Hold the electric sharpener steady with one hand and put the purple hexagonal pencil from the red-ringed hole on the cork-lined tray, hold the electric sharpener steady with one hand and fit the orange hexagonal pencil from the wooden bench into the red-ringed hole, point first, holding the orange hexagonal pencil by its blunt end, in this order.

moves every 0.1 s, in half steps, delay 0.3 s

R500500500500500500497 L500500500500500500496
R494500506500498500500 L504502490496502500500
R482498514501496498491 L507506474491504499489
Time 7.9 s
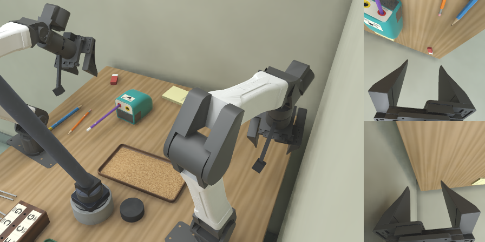C540 R561660414516586548405501531075 L428660496541575552411521539075

R460498534501490498500 L514512447484508499500
R434498556503484499488 L522520417475514498489
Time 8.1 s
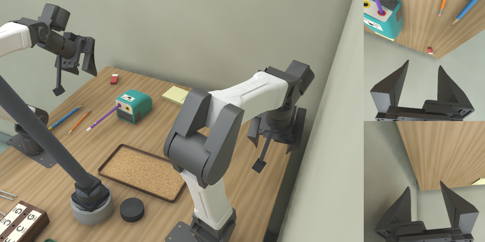C540 R560660415516586548405501530064 L429660496541575552411521540061

R409496577504478498500 L528528388464518501500
R389494593506474499489 L533538365456522503495
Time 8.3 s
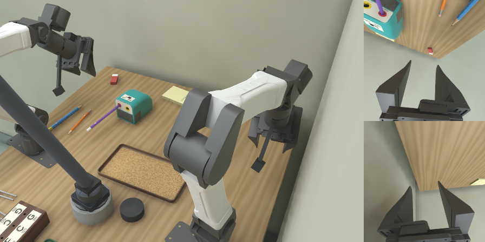C540 R558660416514586548404501528063 L429660494542575551412522541060

R378490603507472497500 L535540354450522504500
R375490608508472498488 L532540355450520504500
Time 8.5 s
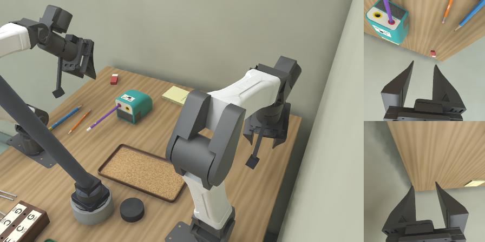C540 R549660422509586550402500518041 L433662486546578543415525546044

R374494610508472498500 L525534374456514506500
R373496611508472498489 L519526403464510505500
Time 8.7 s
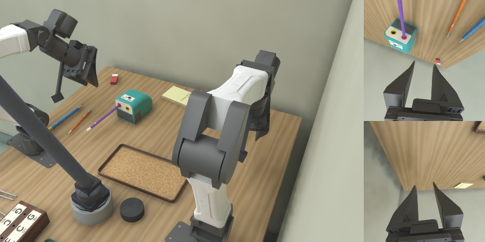C540 R541660428505586551401500510040 L435664479548581533418528550044

R371498610507472500500 L511518434
R369498611509470501491 L505510463482498503500
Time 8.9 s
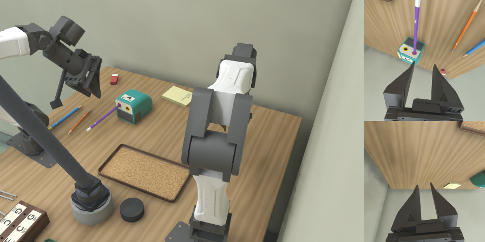C540 R531660436500586552400500500028 L438666469549585522421532552044

R365496609509468501500
R362496607509464501500
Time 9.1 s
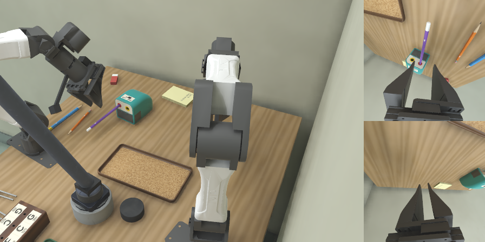C540 R521660444496585552400500491017 L439668463548587514422534552044

R361496604506462502500
R365498602504460500494 L498502492
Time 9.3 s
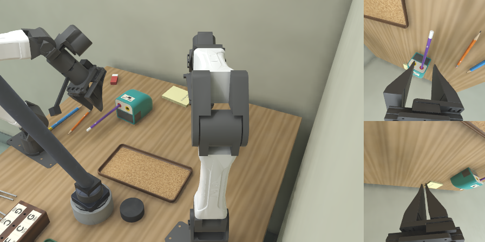C540 R508660453489584553402500479006 L439668461547587512422535551044

R366500600503460502500
R366502593502458501500
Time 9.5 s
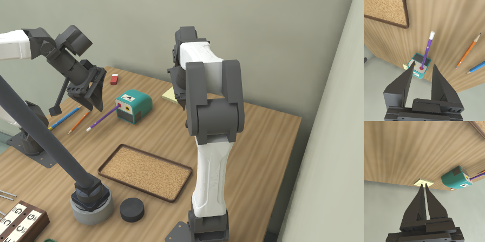C540 R497659462484583553405500470000 L439668461547587512421536551044

R368504582499460502500
R376504573497460501500
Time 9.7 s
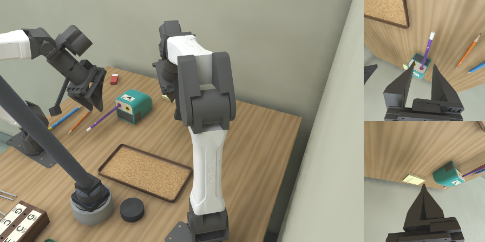C540 R490659468480582553407501463000 L439668461547587512421536551044

R397506555496466500500
R424510537494472498500
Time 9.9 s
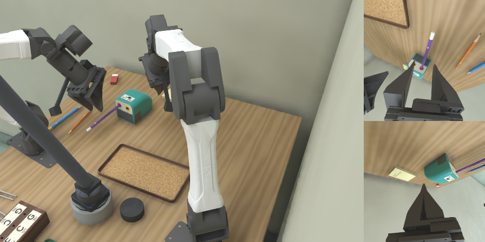C540 R479658477474581553411501455000 L439668461547587512421536550044

R454512513492480497500
hold
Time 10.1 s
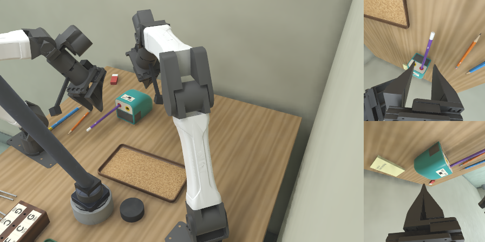C540 R470658484469579552415501447000 L439668461547587512421536550044

hold
R500510488
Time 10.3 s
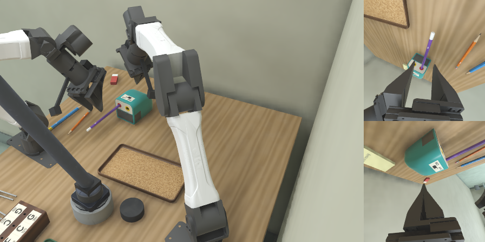C540 R464658487466579550418501442000 L439668461547587512421536550044

hold
hold
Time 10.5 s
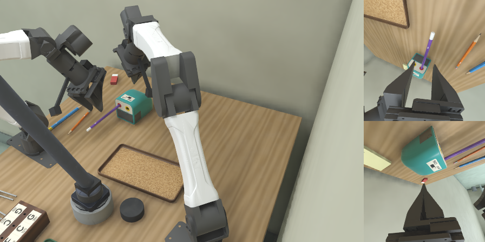C540 R464658486466580549419501441000 L439668461547587512421536550044

hold
L499502494497500501497
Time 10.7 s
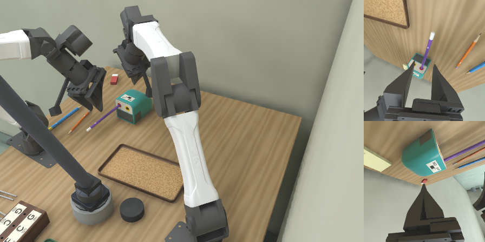C540 R464659486466581548419501441000 L439668461547587512421536550044

R496506495499496502500 L502504497498500499500
R493508496 L506510502498498499497
R489520491500494504500 L510516504500498500500
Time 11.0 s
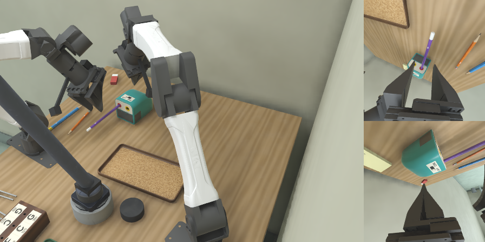C540 R464659486466581548419501441000 L439668461547587512421536550044

R486524491498494506500 L512522507501498498497
R488530490498494506500 L515524510504498498500
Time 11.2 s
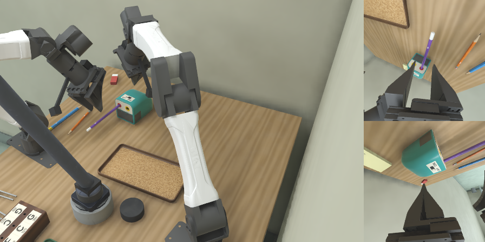C540 R464659486466581547419500441000 L439669461547587512421536550038

R489532491500494504500 L516526512504496498497
R499534483494496501500 L517526511
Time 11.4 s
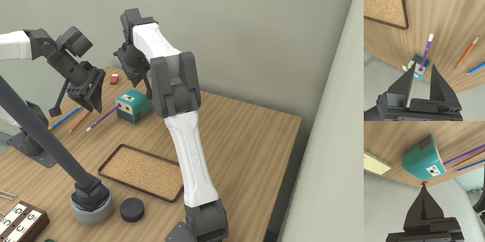C540 R464662484466582545420499440000 L439671461546588511421535550035

R510534473489498495500 L517524511505496496497
R518534464482500491500 L518522509
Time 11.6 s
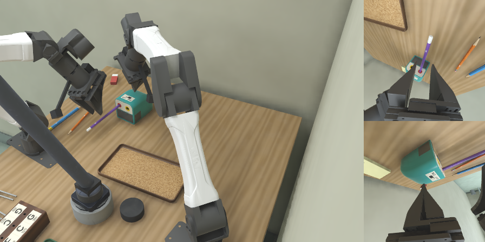C540 R464665483465583544420498440000 L440672461546588511421535550032

R524540454475500487500 L516518508505498496497
R527544446472500485500 L515514507
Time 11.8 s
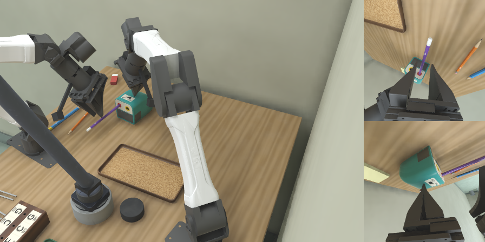C540 R464667482465583543420497440000 L440674461546588511421535550029

R529546443469500485500 L513510506
R527544442 L510506506502496497500
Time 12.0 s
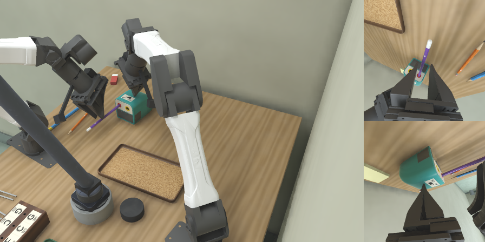C540 R464667482465583543420497440000 L441676461546588511421535551026

hold
R526542443
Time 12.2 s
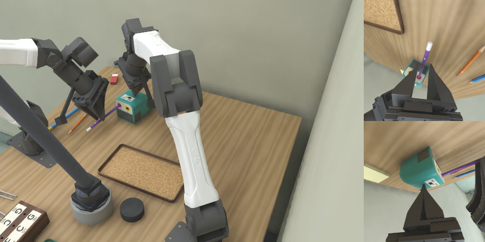C540 R464668482465584542420497440000 L441677461546588511421535551026

L506500506501496498497
L504500505501498498496
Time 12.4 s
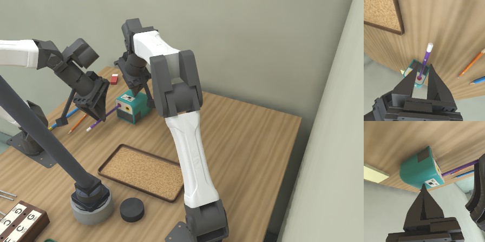C540 R464668481465584542420497440000 L442678461547588512421535551026

hold
L504500505501498498497
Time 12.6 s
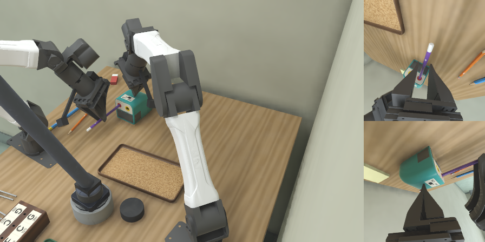C540 R465668481465584542420497440000 L442678461547587512421535551023

hold
L502500504503498499497
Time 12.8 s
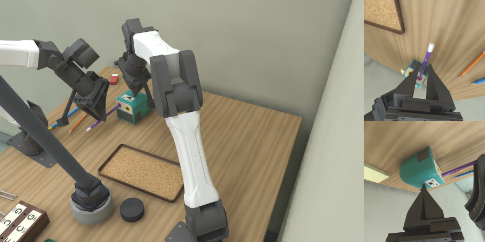C540 R465668481465584542420497440000 L442678461547588512421535550022

hold
L502500504503498499497
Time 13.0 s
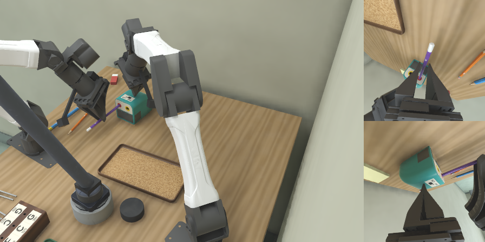C540 R465668481465584542420497440000 L442678461547587512421535550019

L502500504
L502500504501498498497
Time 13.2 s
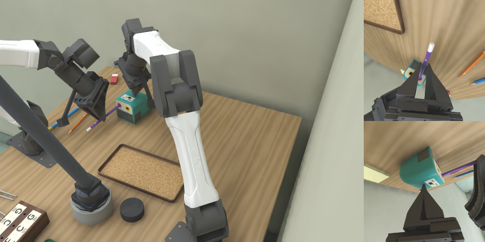C540 R465668481465584542420497440000 L442678461547587512421535551016

hold
L502500504501498498497
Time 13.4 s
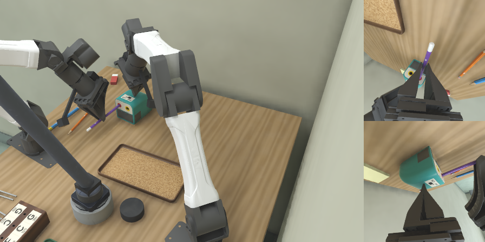C540 R465668481465584542420497440000 L442678461547587512421535551013

hold
hold
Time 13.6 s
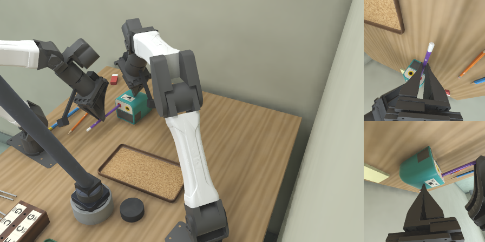C540 R465668481465584542420497440000 L442678461547587512421535551010

hold
hold
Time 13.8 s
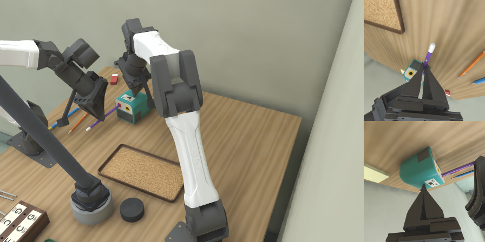C540 R465668481465584542420497440000 L442678461547587512421535551007

L500500500500498500500
L495498497
L492498490
L486498484
L480502476
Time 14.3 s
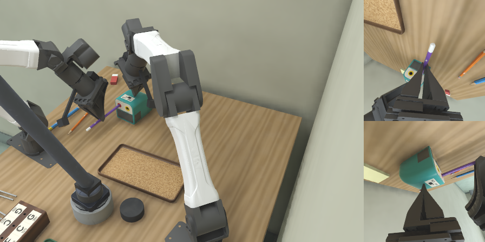C540 R465668481465584542420497440000 L442678461547587512421535551007

L474502467
L469504459
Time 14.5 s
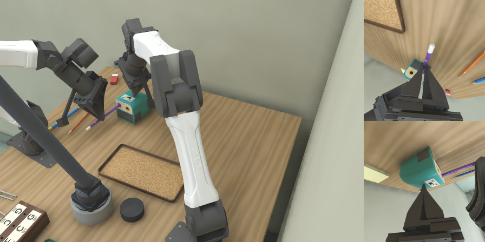C540 R465668481465584542420497440000 L442677461548587513422536551007

L467504455
L467504458
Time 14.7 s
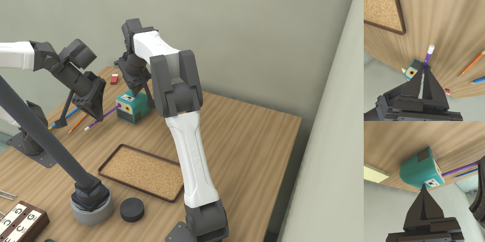C540 R465668481465584542420497440000 L441677459549586513422536552007

L472504466
hold
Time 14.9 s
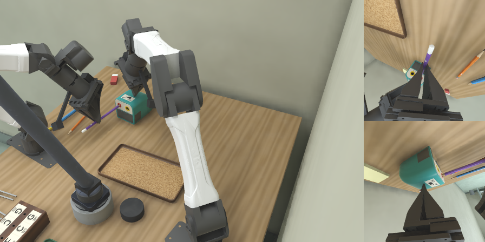C540 R465668481465584542420497440000 L438677455549586513423536552007

hold
hold
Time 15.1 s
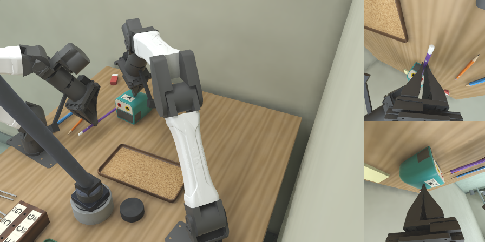C540 R465668481465584542420497440000 L437677453549586512423536553007

hold
L502504494501506506500
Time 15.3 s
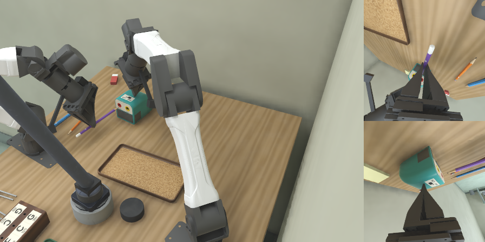C540 R465668481465584542420497440000 L437677452549586512423536552007

L514502490504516505500
L529504480507534507500
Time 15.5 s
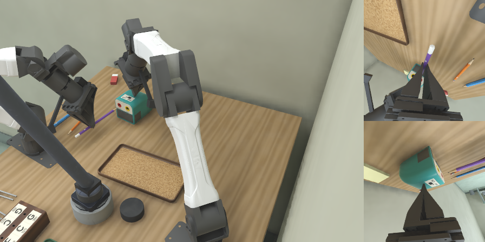C540 R465668481465584542420497440000 L436677452548587512422536551007

L545502474511548505500
L559504466516564505500
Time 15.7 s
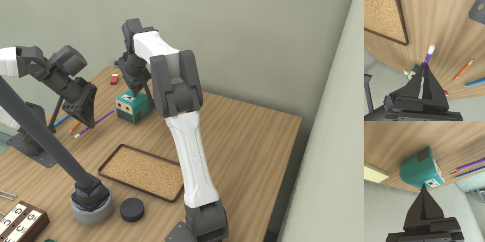C540 R465668481465584542420497440000 L436678451547588511423535553007

L571504459517576503500
L576506454518584502500
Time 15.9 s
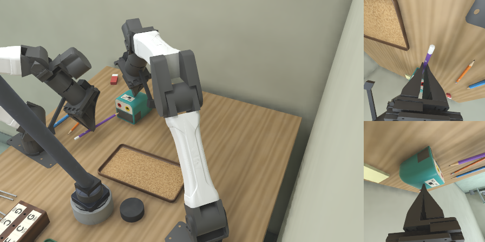C540 R465668481465584542420497440000 L438678448545589507427532560007

L582504452519588500500
L582504448518592497500
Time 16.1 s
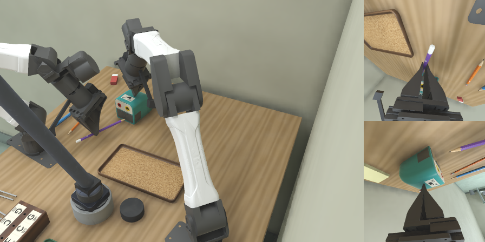C540 R465668481465584542420497440000 L442679443541591500441527576007

L582504445518594495500
L577504445518594495500
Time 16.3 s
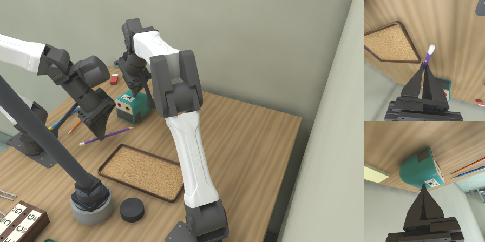C540 R465668481465584542420497440000 L446680441539592496453524585007

L575504445519594493500
L572506446517594492500
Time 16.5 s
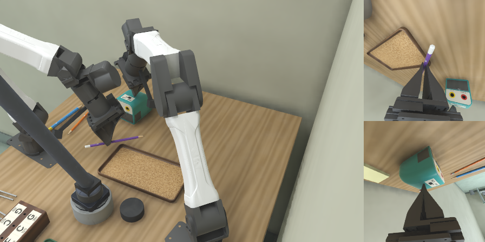C540 R465668481465584542420497440000 L451680436537593491472520594007

L568510448517590492500
L558516456515580491500
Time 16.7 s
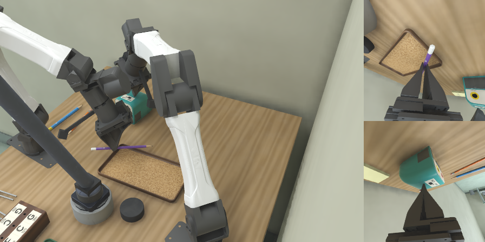C540 R465668481465584542420497440000 L456681432535593487493516598007

L548520464513566491500
L533522478509548494500
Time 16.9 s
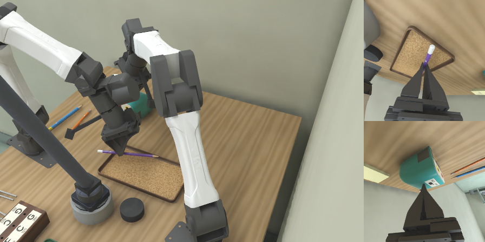C540 R465668481465584542420497440000 L461681428532593484513512598007

L519520488
L513514494
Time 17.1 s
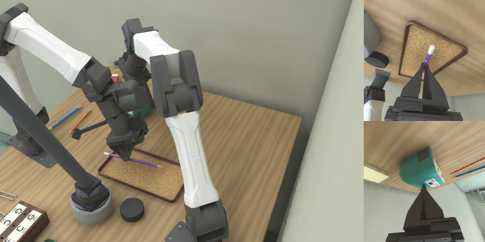C540 R465668481465584542420497440000 L464683425530594482530508595007

hold
hold
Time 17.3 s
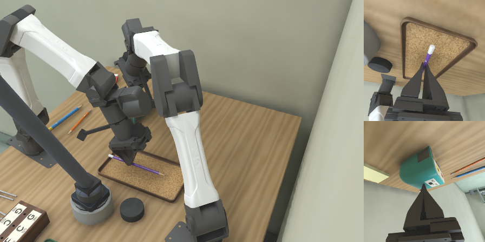C540 R465668481465584542420497440000 L466685424529594481539506592007

L505502496
hold
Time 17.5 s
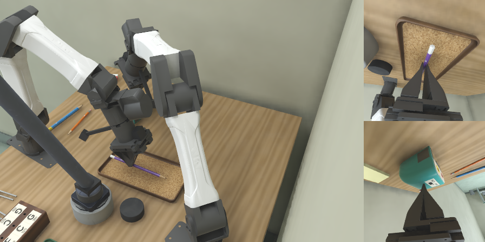C540 R465668481465584542420497440000 L466685424529594481541506591007

hold
L508502498
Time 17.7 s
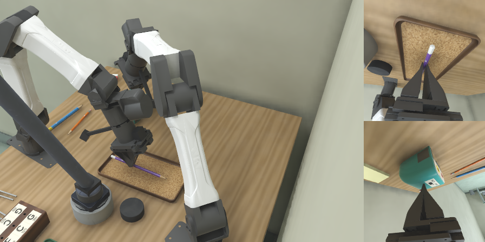C540 R465668481465584542420497440000 L467685424530594481542505591007

L512502500
L517506503
L520508506
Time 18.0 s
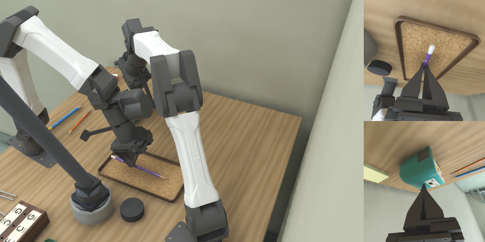C540 R465668481465584542420497440000 L467686424529594481541505591007

L518512505
L513514501
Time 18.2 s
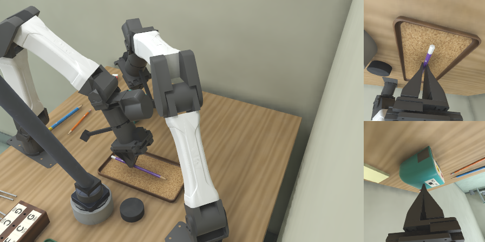C540 R465668481465584542420497440000 L467686424529594481541505591007

L510512499
L507512497498504496515
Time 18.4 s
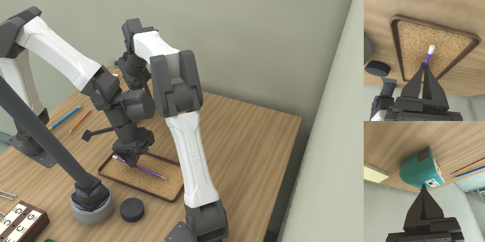C540 R465668481465584542420497440000 L468687425529594481541505591007

hold
hold
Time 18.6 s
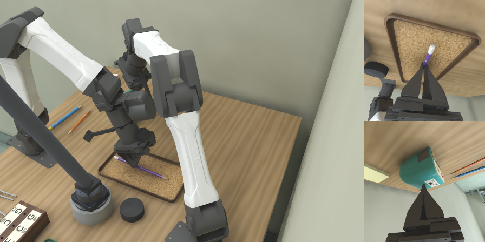C540 R465668481465584542420497440000 L468688425529594481542505591007

hold
hold
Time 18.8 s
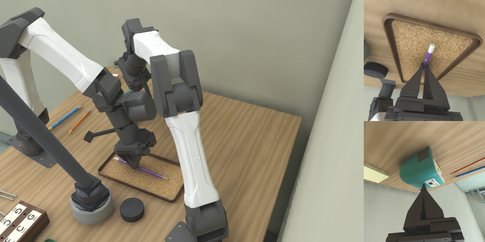C540 R465668481465584542420497440000 L468688425529594481542505591022

hold
L504492498
L499480497498502499506
L490464505498506499500
L472450515501510503506
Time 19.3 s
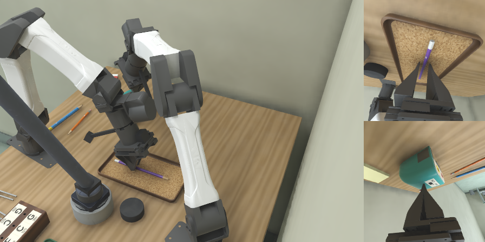C540 R465668481465584542420497440000 L468688425529594481542505591022

L440448535502520508500
L408450556504530512507
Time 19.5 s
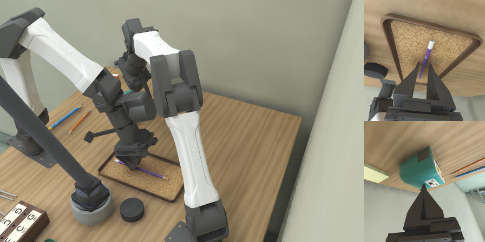C540 R465668481465584542420497440000 L469687425530593481542505591028

L379454572505542518500
L356458582508550521507
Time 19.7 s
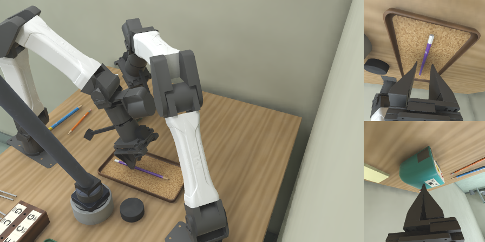C540 R465668481465584542420497440000 L468682427532593480544504590033

L345458589508556521500
L340458593508558524506
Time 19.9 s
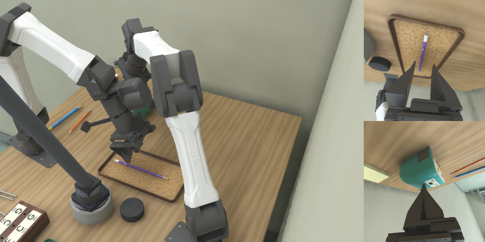C540 R465668481465584542420497440000 L462678432530593480548503588040

L340464600510560525500
L346472606510564525500
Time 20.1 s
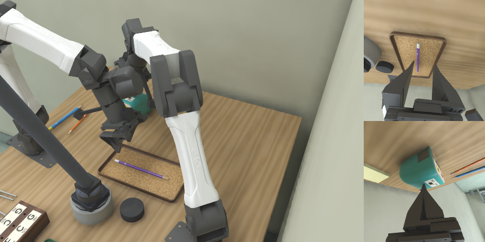C540 R465668481465584542420497440000 L454675440526594480556502583047

L363484617508566524500
L383494622508568521503
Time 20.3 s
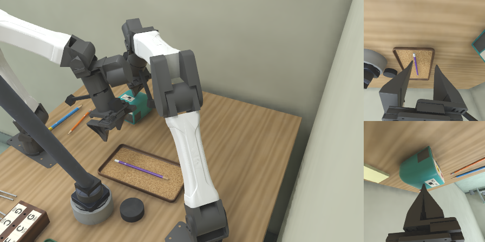C540 R465668481465584542420497440000 L444671448522596482563501578053

L414506625507570519500
L441514624509568513500
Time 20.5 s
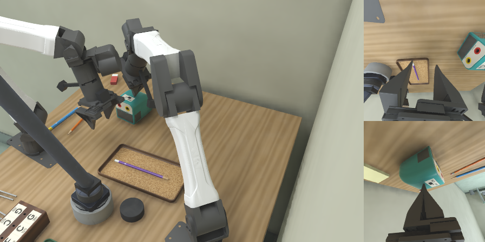C540 R465668481465584542420497440000 L437670455517597483568501573053

L466518606507562507500
L480516584508552503500
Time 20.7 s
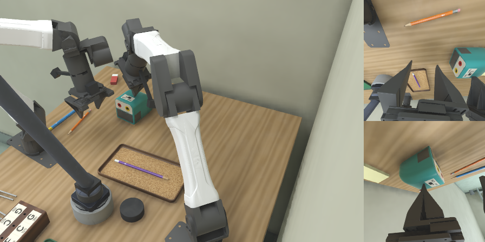C540 R465668481465584542420497440000 L427670467509598484576504565056

L493510557
hold
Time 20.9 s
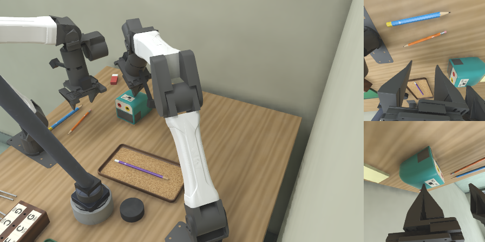C540 R465668481465584542420497440000 L423671475504599484583506556056

hold
L504500512
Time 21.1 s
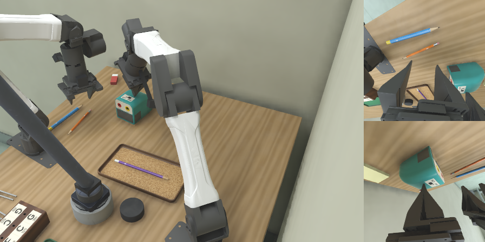C540 R465668481465584542420497440000 L422672480502599484588506548056

hold
hold
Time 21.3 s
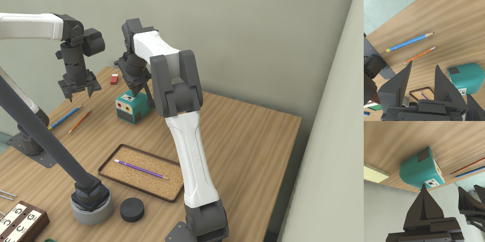C540 R465668481465584542420497440000 L422672481501599485590506543056

hold
L501506506
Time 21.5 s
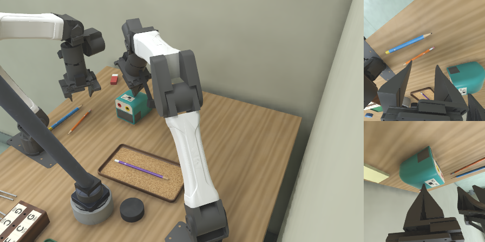C540 R465668481465584542420497440000 L422672482501599485590505542056

L502514504
L503530502501504498500
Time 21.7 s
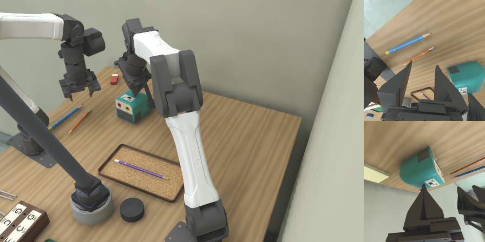C540 R465668481465584542420497440000 L422672482501599485591505542056

L506544502
L508556503
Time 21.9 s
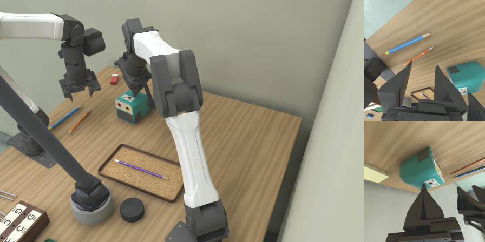C540 R465668481465584542420497440000 L422673481501599485591505542056

L512562503502504494500
L515560507
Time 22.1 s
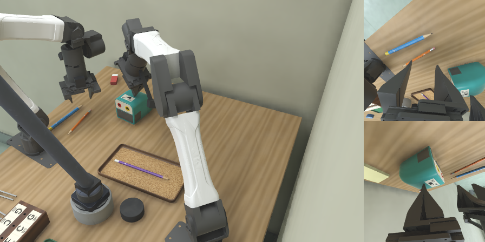C540 R465668481465584542420497440000 L422676481501599484591506541056

L515556510
L519546512
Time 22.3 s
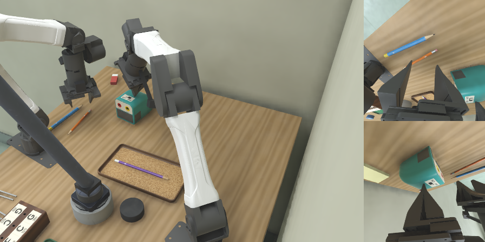C540 R465668481465584542420497440000 L421680480500599483591507541056

L519538512
L517528511
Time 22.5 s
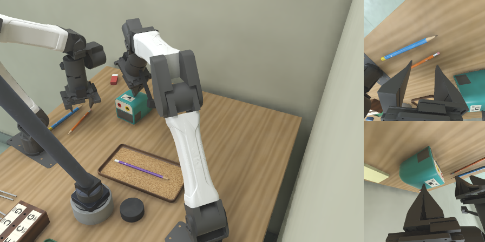C540 R465668481465584542420497440000 L421685480500598482591508541056

L515520510
L512514507
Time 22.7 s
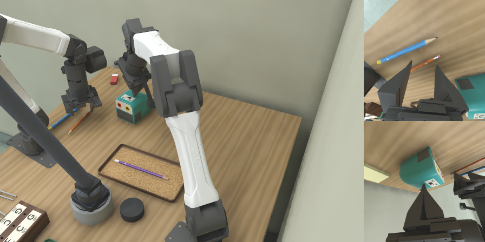C540 R465668481465584542420497440000 L422688480500599483591507541056

L510508506
hold
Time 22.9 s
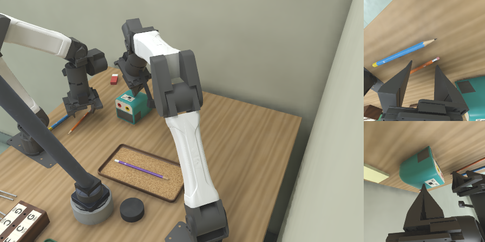C540 R465668481465584542420497440000 L422689481501599484591506540056

L508502503500502496495
L506502502499502497500
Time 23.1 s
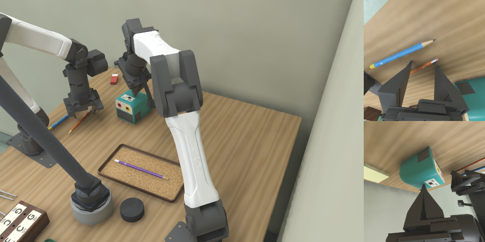C540 R465668481465584542420497440000 L423690481502599484591505541056

L504502500499502497495
hold
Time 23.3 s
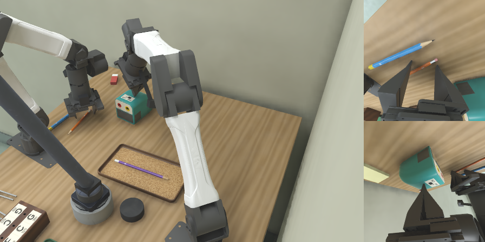C540 R465668481465584542420497440000 L423690481502599485591505541051

L504502500499502497495
hold
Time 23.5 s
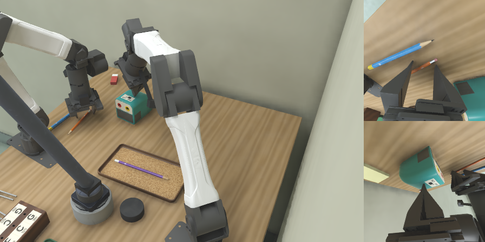C540 R465668481465584542420497440000 L423690481502599485591504541046

L507502500499502497495
hold
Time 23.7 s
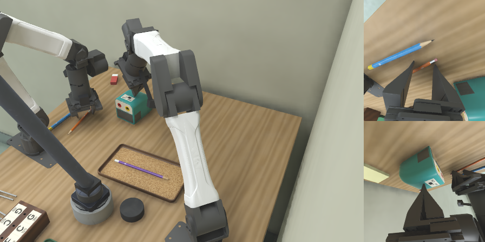C540 R465668481465584542420497440000 L423690481502599484591505541042

L507502500499502497495
hold
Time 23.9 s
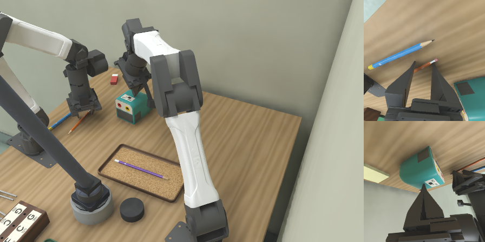C540 R465668481465584542420497440000 L423690481502599484591505541037

L508502503500502496495
hold
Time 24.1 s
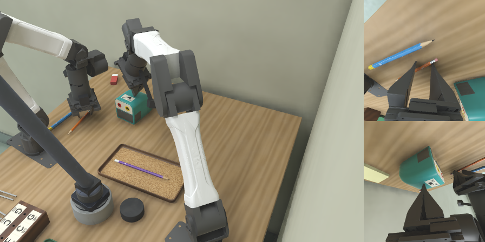C540 R465668481465584542420497440000 L423690481501599484591505541032

L508502503500502496495
hold
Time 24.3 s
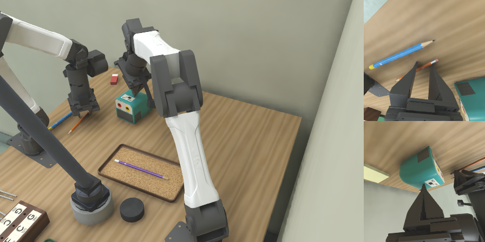C540 R465668481465584542420497440000 L423690481501599484591505541027

L508502503500502496495
hold
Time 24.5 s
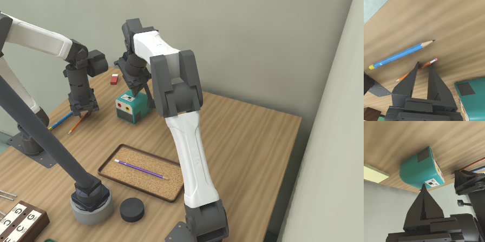C540 R465668481465584542420497440000 L423690481502599484591505541022

L509502501500502496495
hold
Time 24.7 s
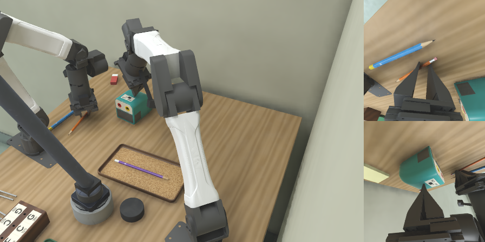C540 R465668481465584542420497440000 L423690481501599484591505541017

L509502501500502496497
hold
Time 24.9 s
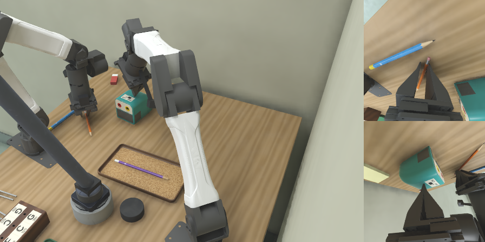C540 R465668481465584542420497440000 L423690481502599484591505541012

L508502503500502496497
hold
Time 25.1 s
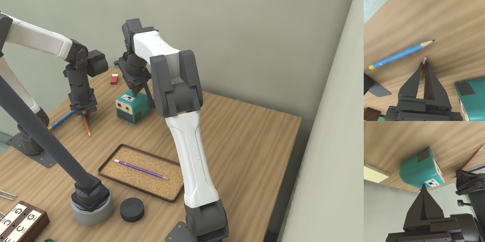C540 R465668481465584542420497440000 L423690481501599484591505541009

hold
hold
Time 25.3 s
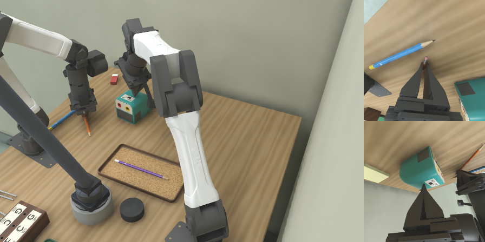C540 R465668481465584542420497440000 L423690481501599484591505541007

L507492500499502497497
L504480498499500497500
L503466495498492499500
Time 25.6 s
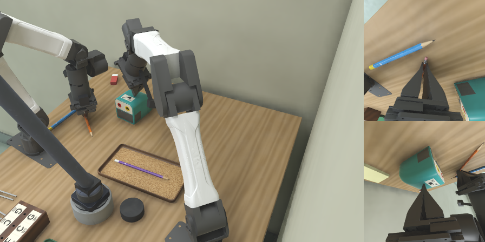C540 R465668481465584542420497440000 L423690481501599484591505541007

L497454486496480502500
L494448472493462507500
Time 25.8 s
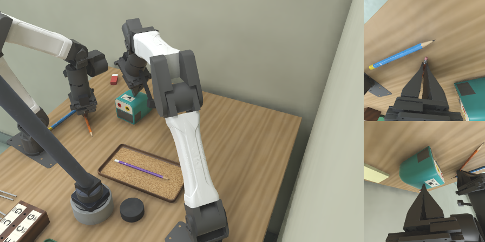C540 R465668481465584542420497440000 L423690481502599485591504541006

L488446459490444512500
L486448447487424518500
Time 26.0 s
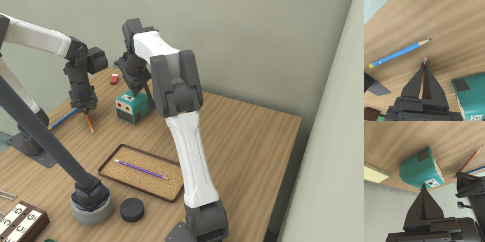C540 R465668481465584542420497440000 L424687482503599486591503542006

L483450440484410521500
L486450437482400522500
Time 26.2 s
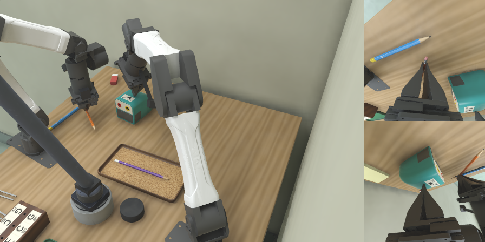C540 R465668481465584542420497440000 L424683481504599486587504549006

L486450437482394522500
L488450436480392520500
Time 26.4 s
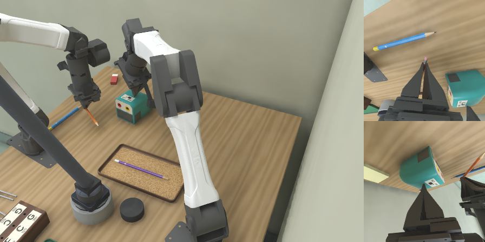C540 R465668481465584542420497440000 L424679478503599485578507562006

L492450438479392518500
L497452437476392516500
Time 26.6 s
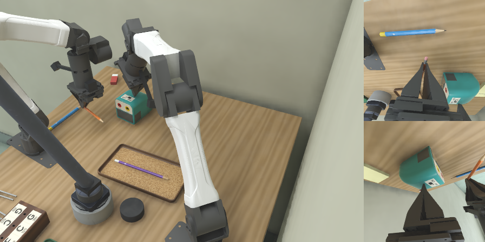C540 R464668481465584542420497440000 L424675475503598482563512577006

L503452438475392513500
L511454438475394510500
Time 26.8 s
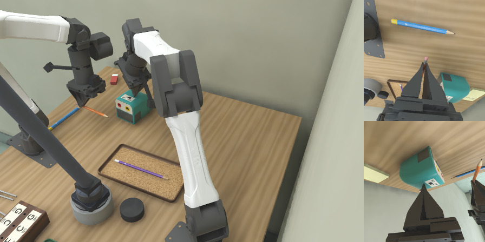C540 R465668481465584542420497440000 L423671471505598479537518591006

L517456440476394508500
L524464444476396504500
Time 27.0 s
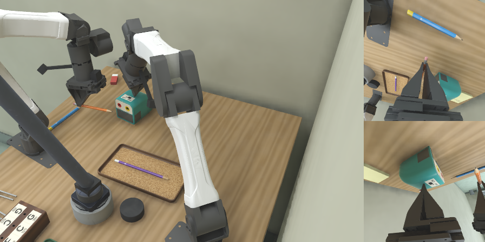C540 R465668481465584542420497440000 L423669469507597477520521596006

L529472447476396501500
L532484449473396497500
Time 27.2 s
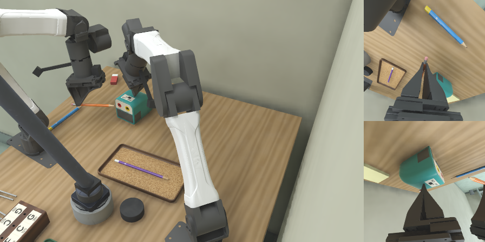C540 R465668481465584542420497440000 L424666465511596475497525597006

L536498450473396495500
L542520453472396492500
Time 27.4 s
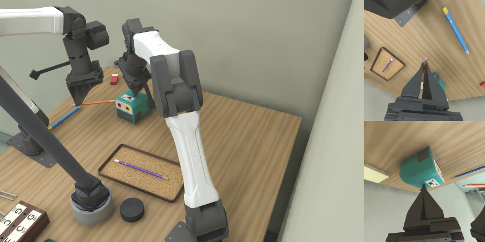C540 R465668481465584542420497440000 L426663461518595474470530590006

L548536457472398487500
L552550462475404484500
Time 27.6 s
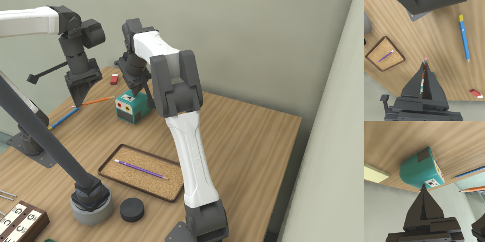C540 R465668481465584542420497440000 L427663458523594474455534583006

L555554469478412482500
L552548478483426482500
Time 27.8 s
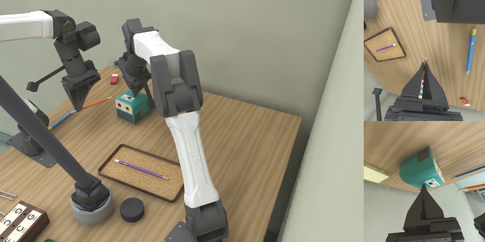C540 R465668481465584542420497440000 L428667453531591474435541564006

L547534489487440483500
L538518500
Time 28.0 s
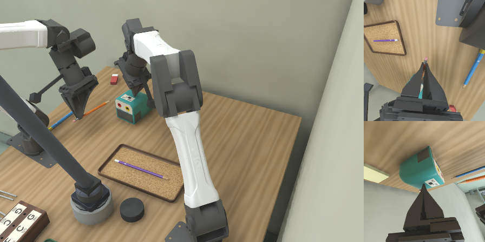C540 R465668481465584542420497440000 L430672450539589476425545548006

hold
hold
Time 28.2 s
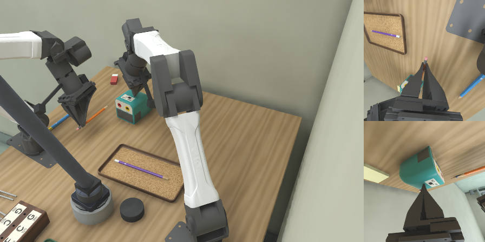C540 R465668481465584542420497440000 L432675449544587479421549536006

L516498505499492494500
hold
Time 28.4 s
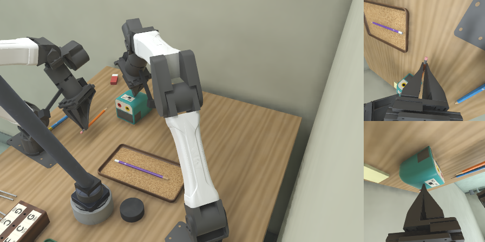C540 R465668481465584542420497440000 L434675449547586482420550531006

hold
hold
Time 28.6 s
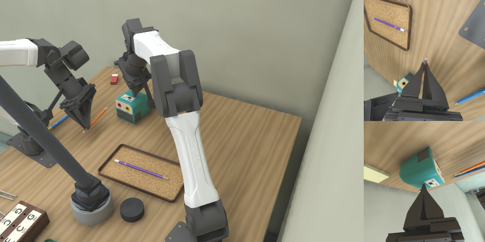C540 R465668481465584542420497440000 L435675449548586482419551530006

hold
L504498500498506499500
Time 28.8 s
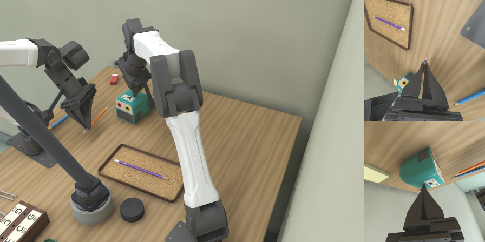C540 R465668481465584542420497440000 L435675449548586482419551530006

L504498500498512499500
L505498503497522498500
L507496507499532494500
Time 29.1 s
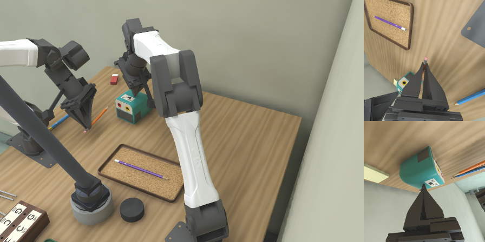C540 R465668481465584542420497440000 L435675449548586482419551530006

L508496510499534494500
L510494511500532493500
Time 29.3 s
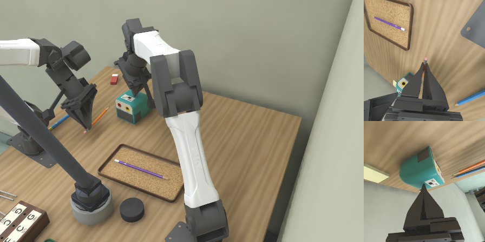C540 R465668481465584542420497440000 L435675450546586480419550531006

L510494511502524494500
L509494508502516494500
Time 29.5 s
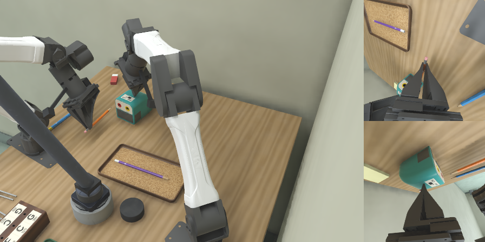C540 R464668481465584542420497440000 L436675451544586475422551537006

hold
L503496502
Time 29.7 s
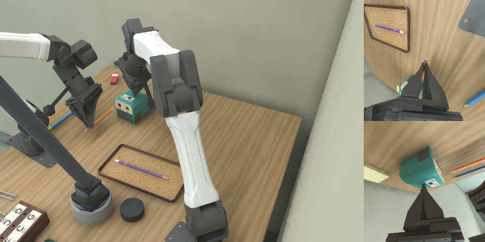C540 R464668481465584542420497440000 L437675452544586473425551542006

L503498499500504496500
L503498499
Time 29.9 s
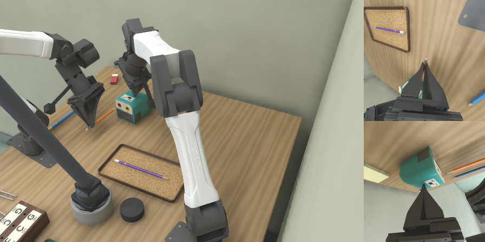C540 R465668481465584542420497440000 L437675452544586473426552543006

hold
hold
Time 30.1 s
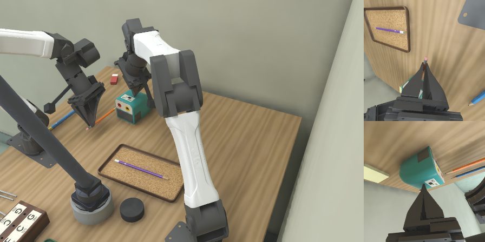C540 R464668481465584542420497440000 L437675452544586473426552544006

hold
L503498499499504497500
L503496502500506496500
L507496504
L512494510503506495500
L515496514
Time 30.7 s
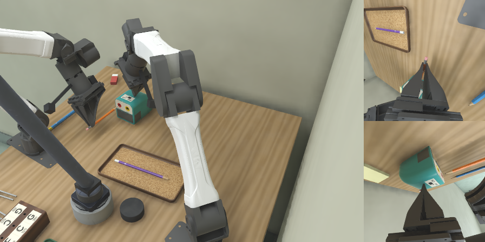C540 R464668481465584542420497440000 L437675452544586472427552544006

L515498517503504495500
L516500520
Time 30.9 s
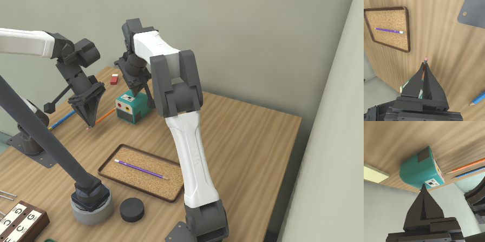C540 R464668481465584542420497440000 L437675453544585472427552545006

L514500518
hold
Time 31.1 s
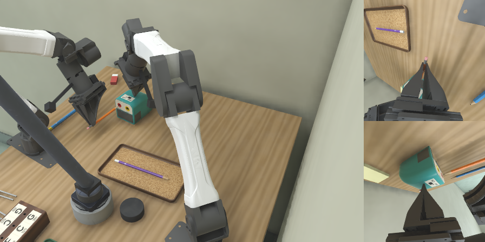C540 R464668481465584542420497440000 L438675453544585472427552545006

L510498511
hold
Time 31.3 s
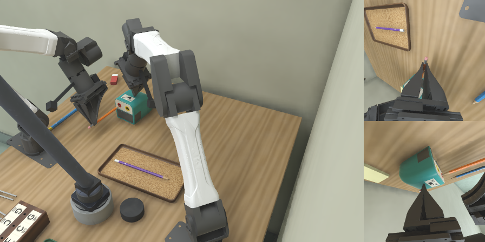C540 R464668481465584542420497440000 L438675454544586472428552545006

hold
hold
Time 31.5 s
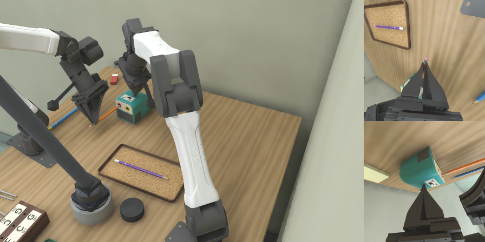C540 R464668481465584542420497440000 L439675456544585473428552546006

L507498504
L509498508
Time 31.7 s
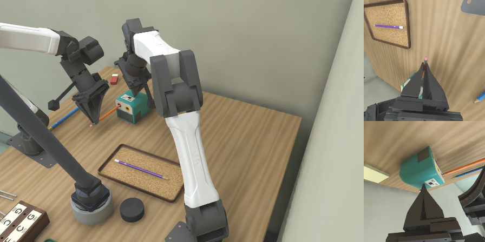C540 R464668481465584542420497440000 L439675456544585473428552546006

L514498516
L518498521
L521498523
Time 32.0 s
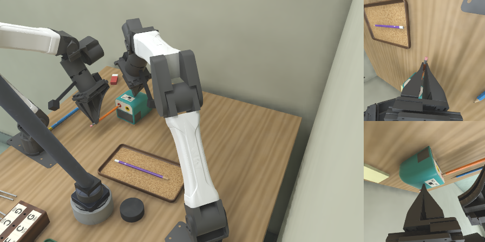C540 R464668481465584542420497440000 L439675456544586473428552546006

L521498523
L519498522
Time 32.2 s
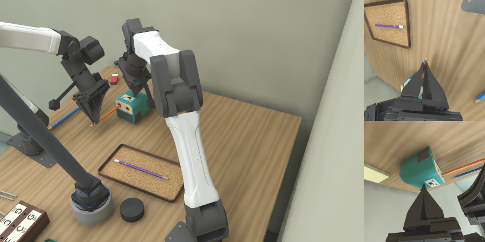C540 R464668481465584542420497440000 L440675457544586472428552546006

L518498523
L516498520
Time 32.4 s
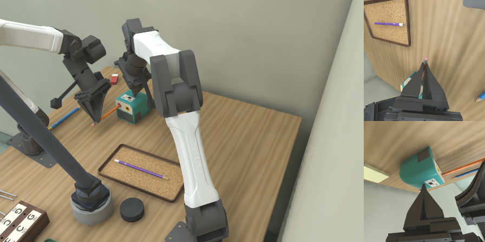C540 R464668481465584542420497440000 L441675458543586472427552545006

L514498516
hold
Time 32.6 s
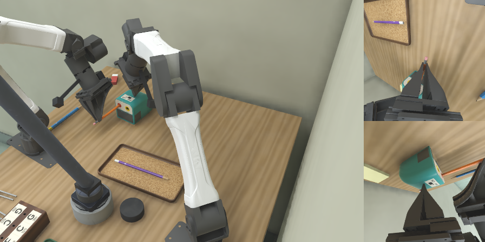C540 R464668481465584542420497440000 L442675459543586472427552545006

L511498512
hold
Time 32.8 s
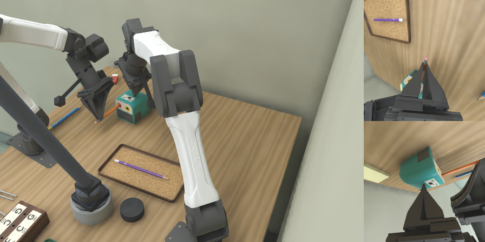C540 R464668481465584542420497440000 L442675460543586472427552545006

hold
L512498510505502492505
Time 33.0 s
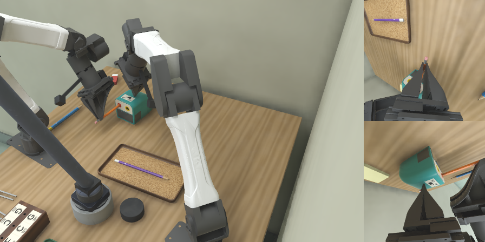C540 R464668481465584542420497440000 L442675460543586471427552545006

L511500509505502492515
L510500506
L506498499503502495507
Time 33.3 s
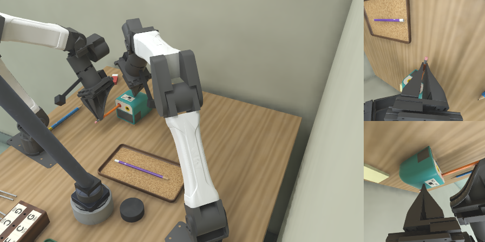C540 R464668481465584542420497440000 L442674460543586471427552545006

L500494496
R525540445 L496488495499502497500
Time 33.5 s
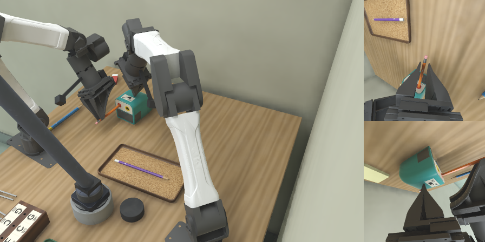C540 R464668481465584542420497440000 L443675461544585472428552546021

R521534452475500487500 L490478496
R516526463480500490500 L484464495498502499503
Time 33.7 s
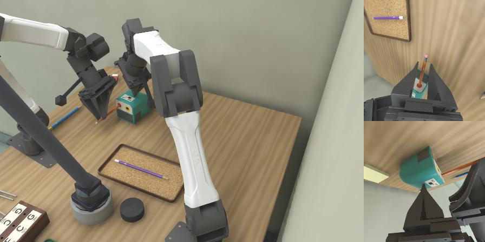C540 R464668481465584542420497440000 L443675461545585473429552546028

R509516475487498494500 L481448493
R502504489496498500500 L476434490496502500506
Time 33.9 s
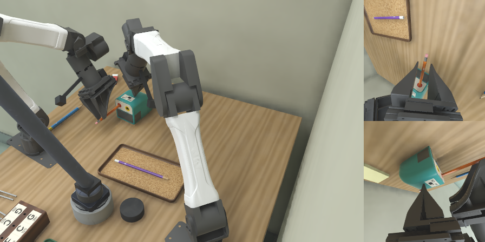C540 R464668481465584542420497440000 L443674461545585473428552546028

R496488502501498503500 L471426486
R493470507507496504500 L467422481493504503503
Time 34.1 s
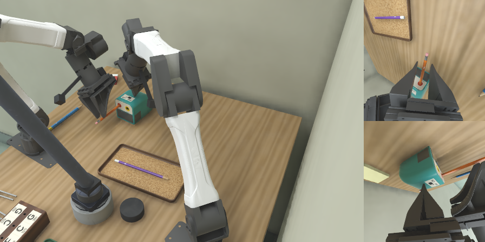C540 R464668481465584542420497439000 L442671462546585475429552547031

R499452494 L467430477
R509440475 L471444475
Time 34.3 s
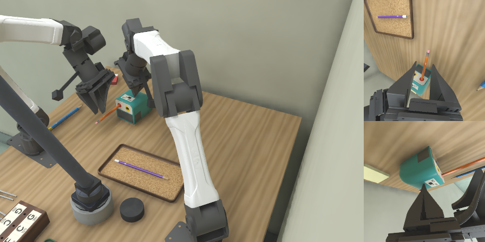C540 R464667482464583542420497439000 L441667462547585476429552547037

R522432446501498503500 L477464476491504504500
R532434423
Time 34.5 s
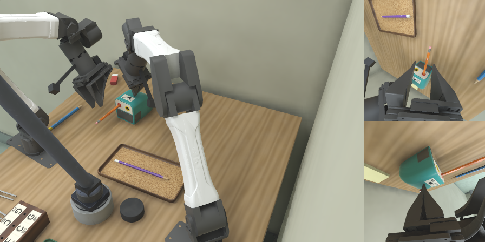C540 R464666482464583543421497439000 L440661463547585476429552547040

R530450422
R524464435 L495492490
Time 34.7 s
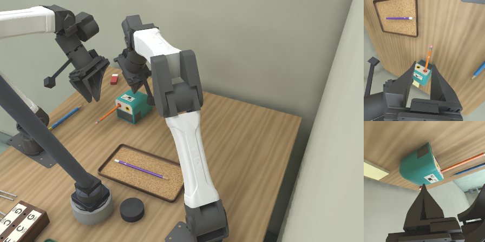C540 R465659480463581546421498439000 L438657461546585475429552547040

R515480457
hold
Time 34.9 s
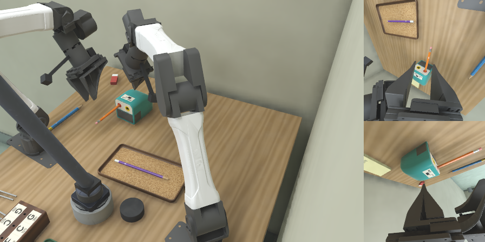C540 R467655475463581545421498439000 L437656460545585473428552546040

hold
hold
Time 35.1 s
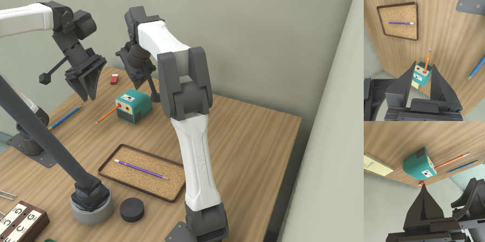C540 R469653471463581545421497439000 L436656460544585473428552546040

hold
hold
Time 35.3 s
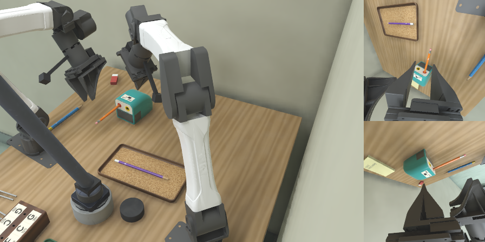C540 R469652470463581545421497439000 L436656460544585473428552546040

hold
hold
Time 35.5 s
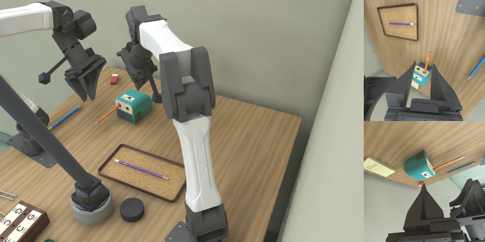C540 R469652470463582544421497439000 L436656460544585473428552546040

hold
hold
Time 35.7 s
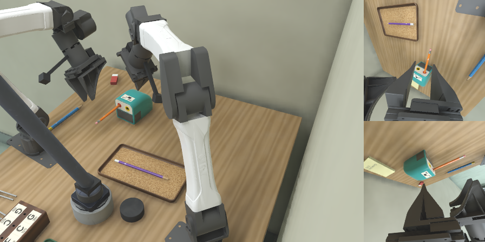C540 R469652470463582544421497439000 L436656460544585473428552546040

hold
hold
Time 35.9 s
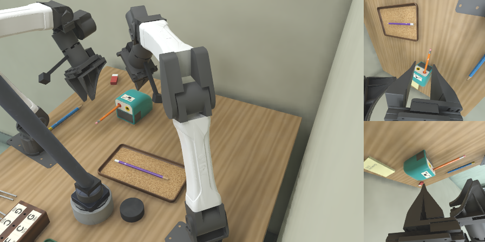C540 R469652470463582544421497439000 L436656460544585473428552546040

hold
hold
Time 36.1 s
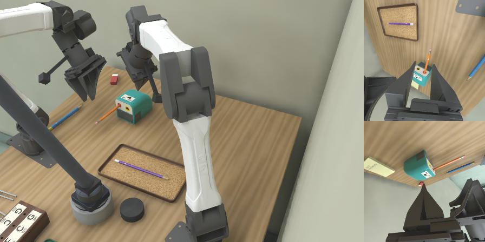C540 R469652470463582544421497439000 L436656460544585473428552546040

done
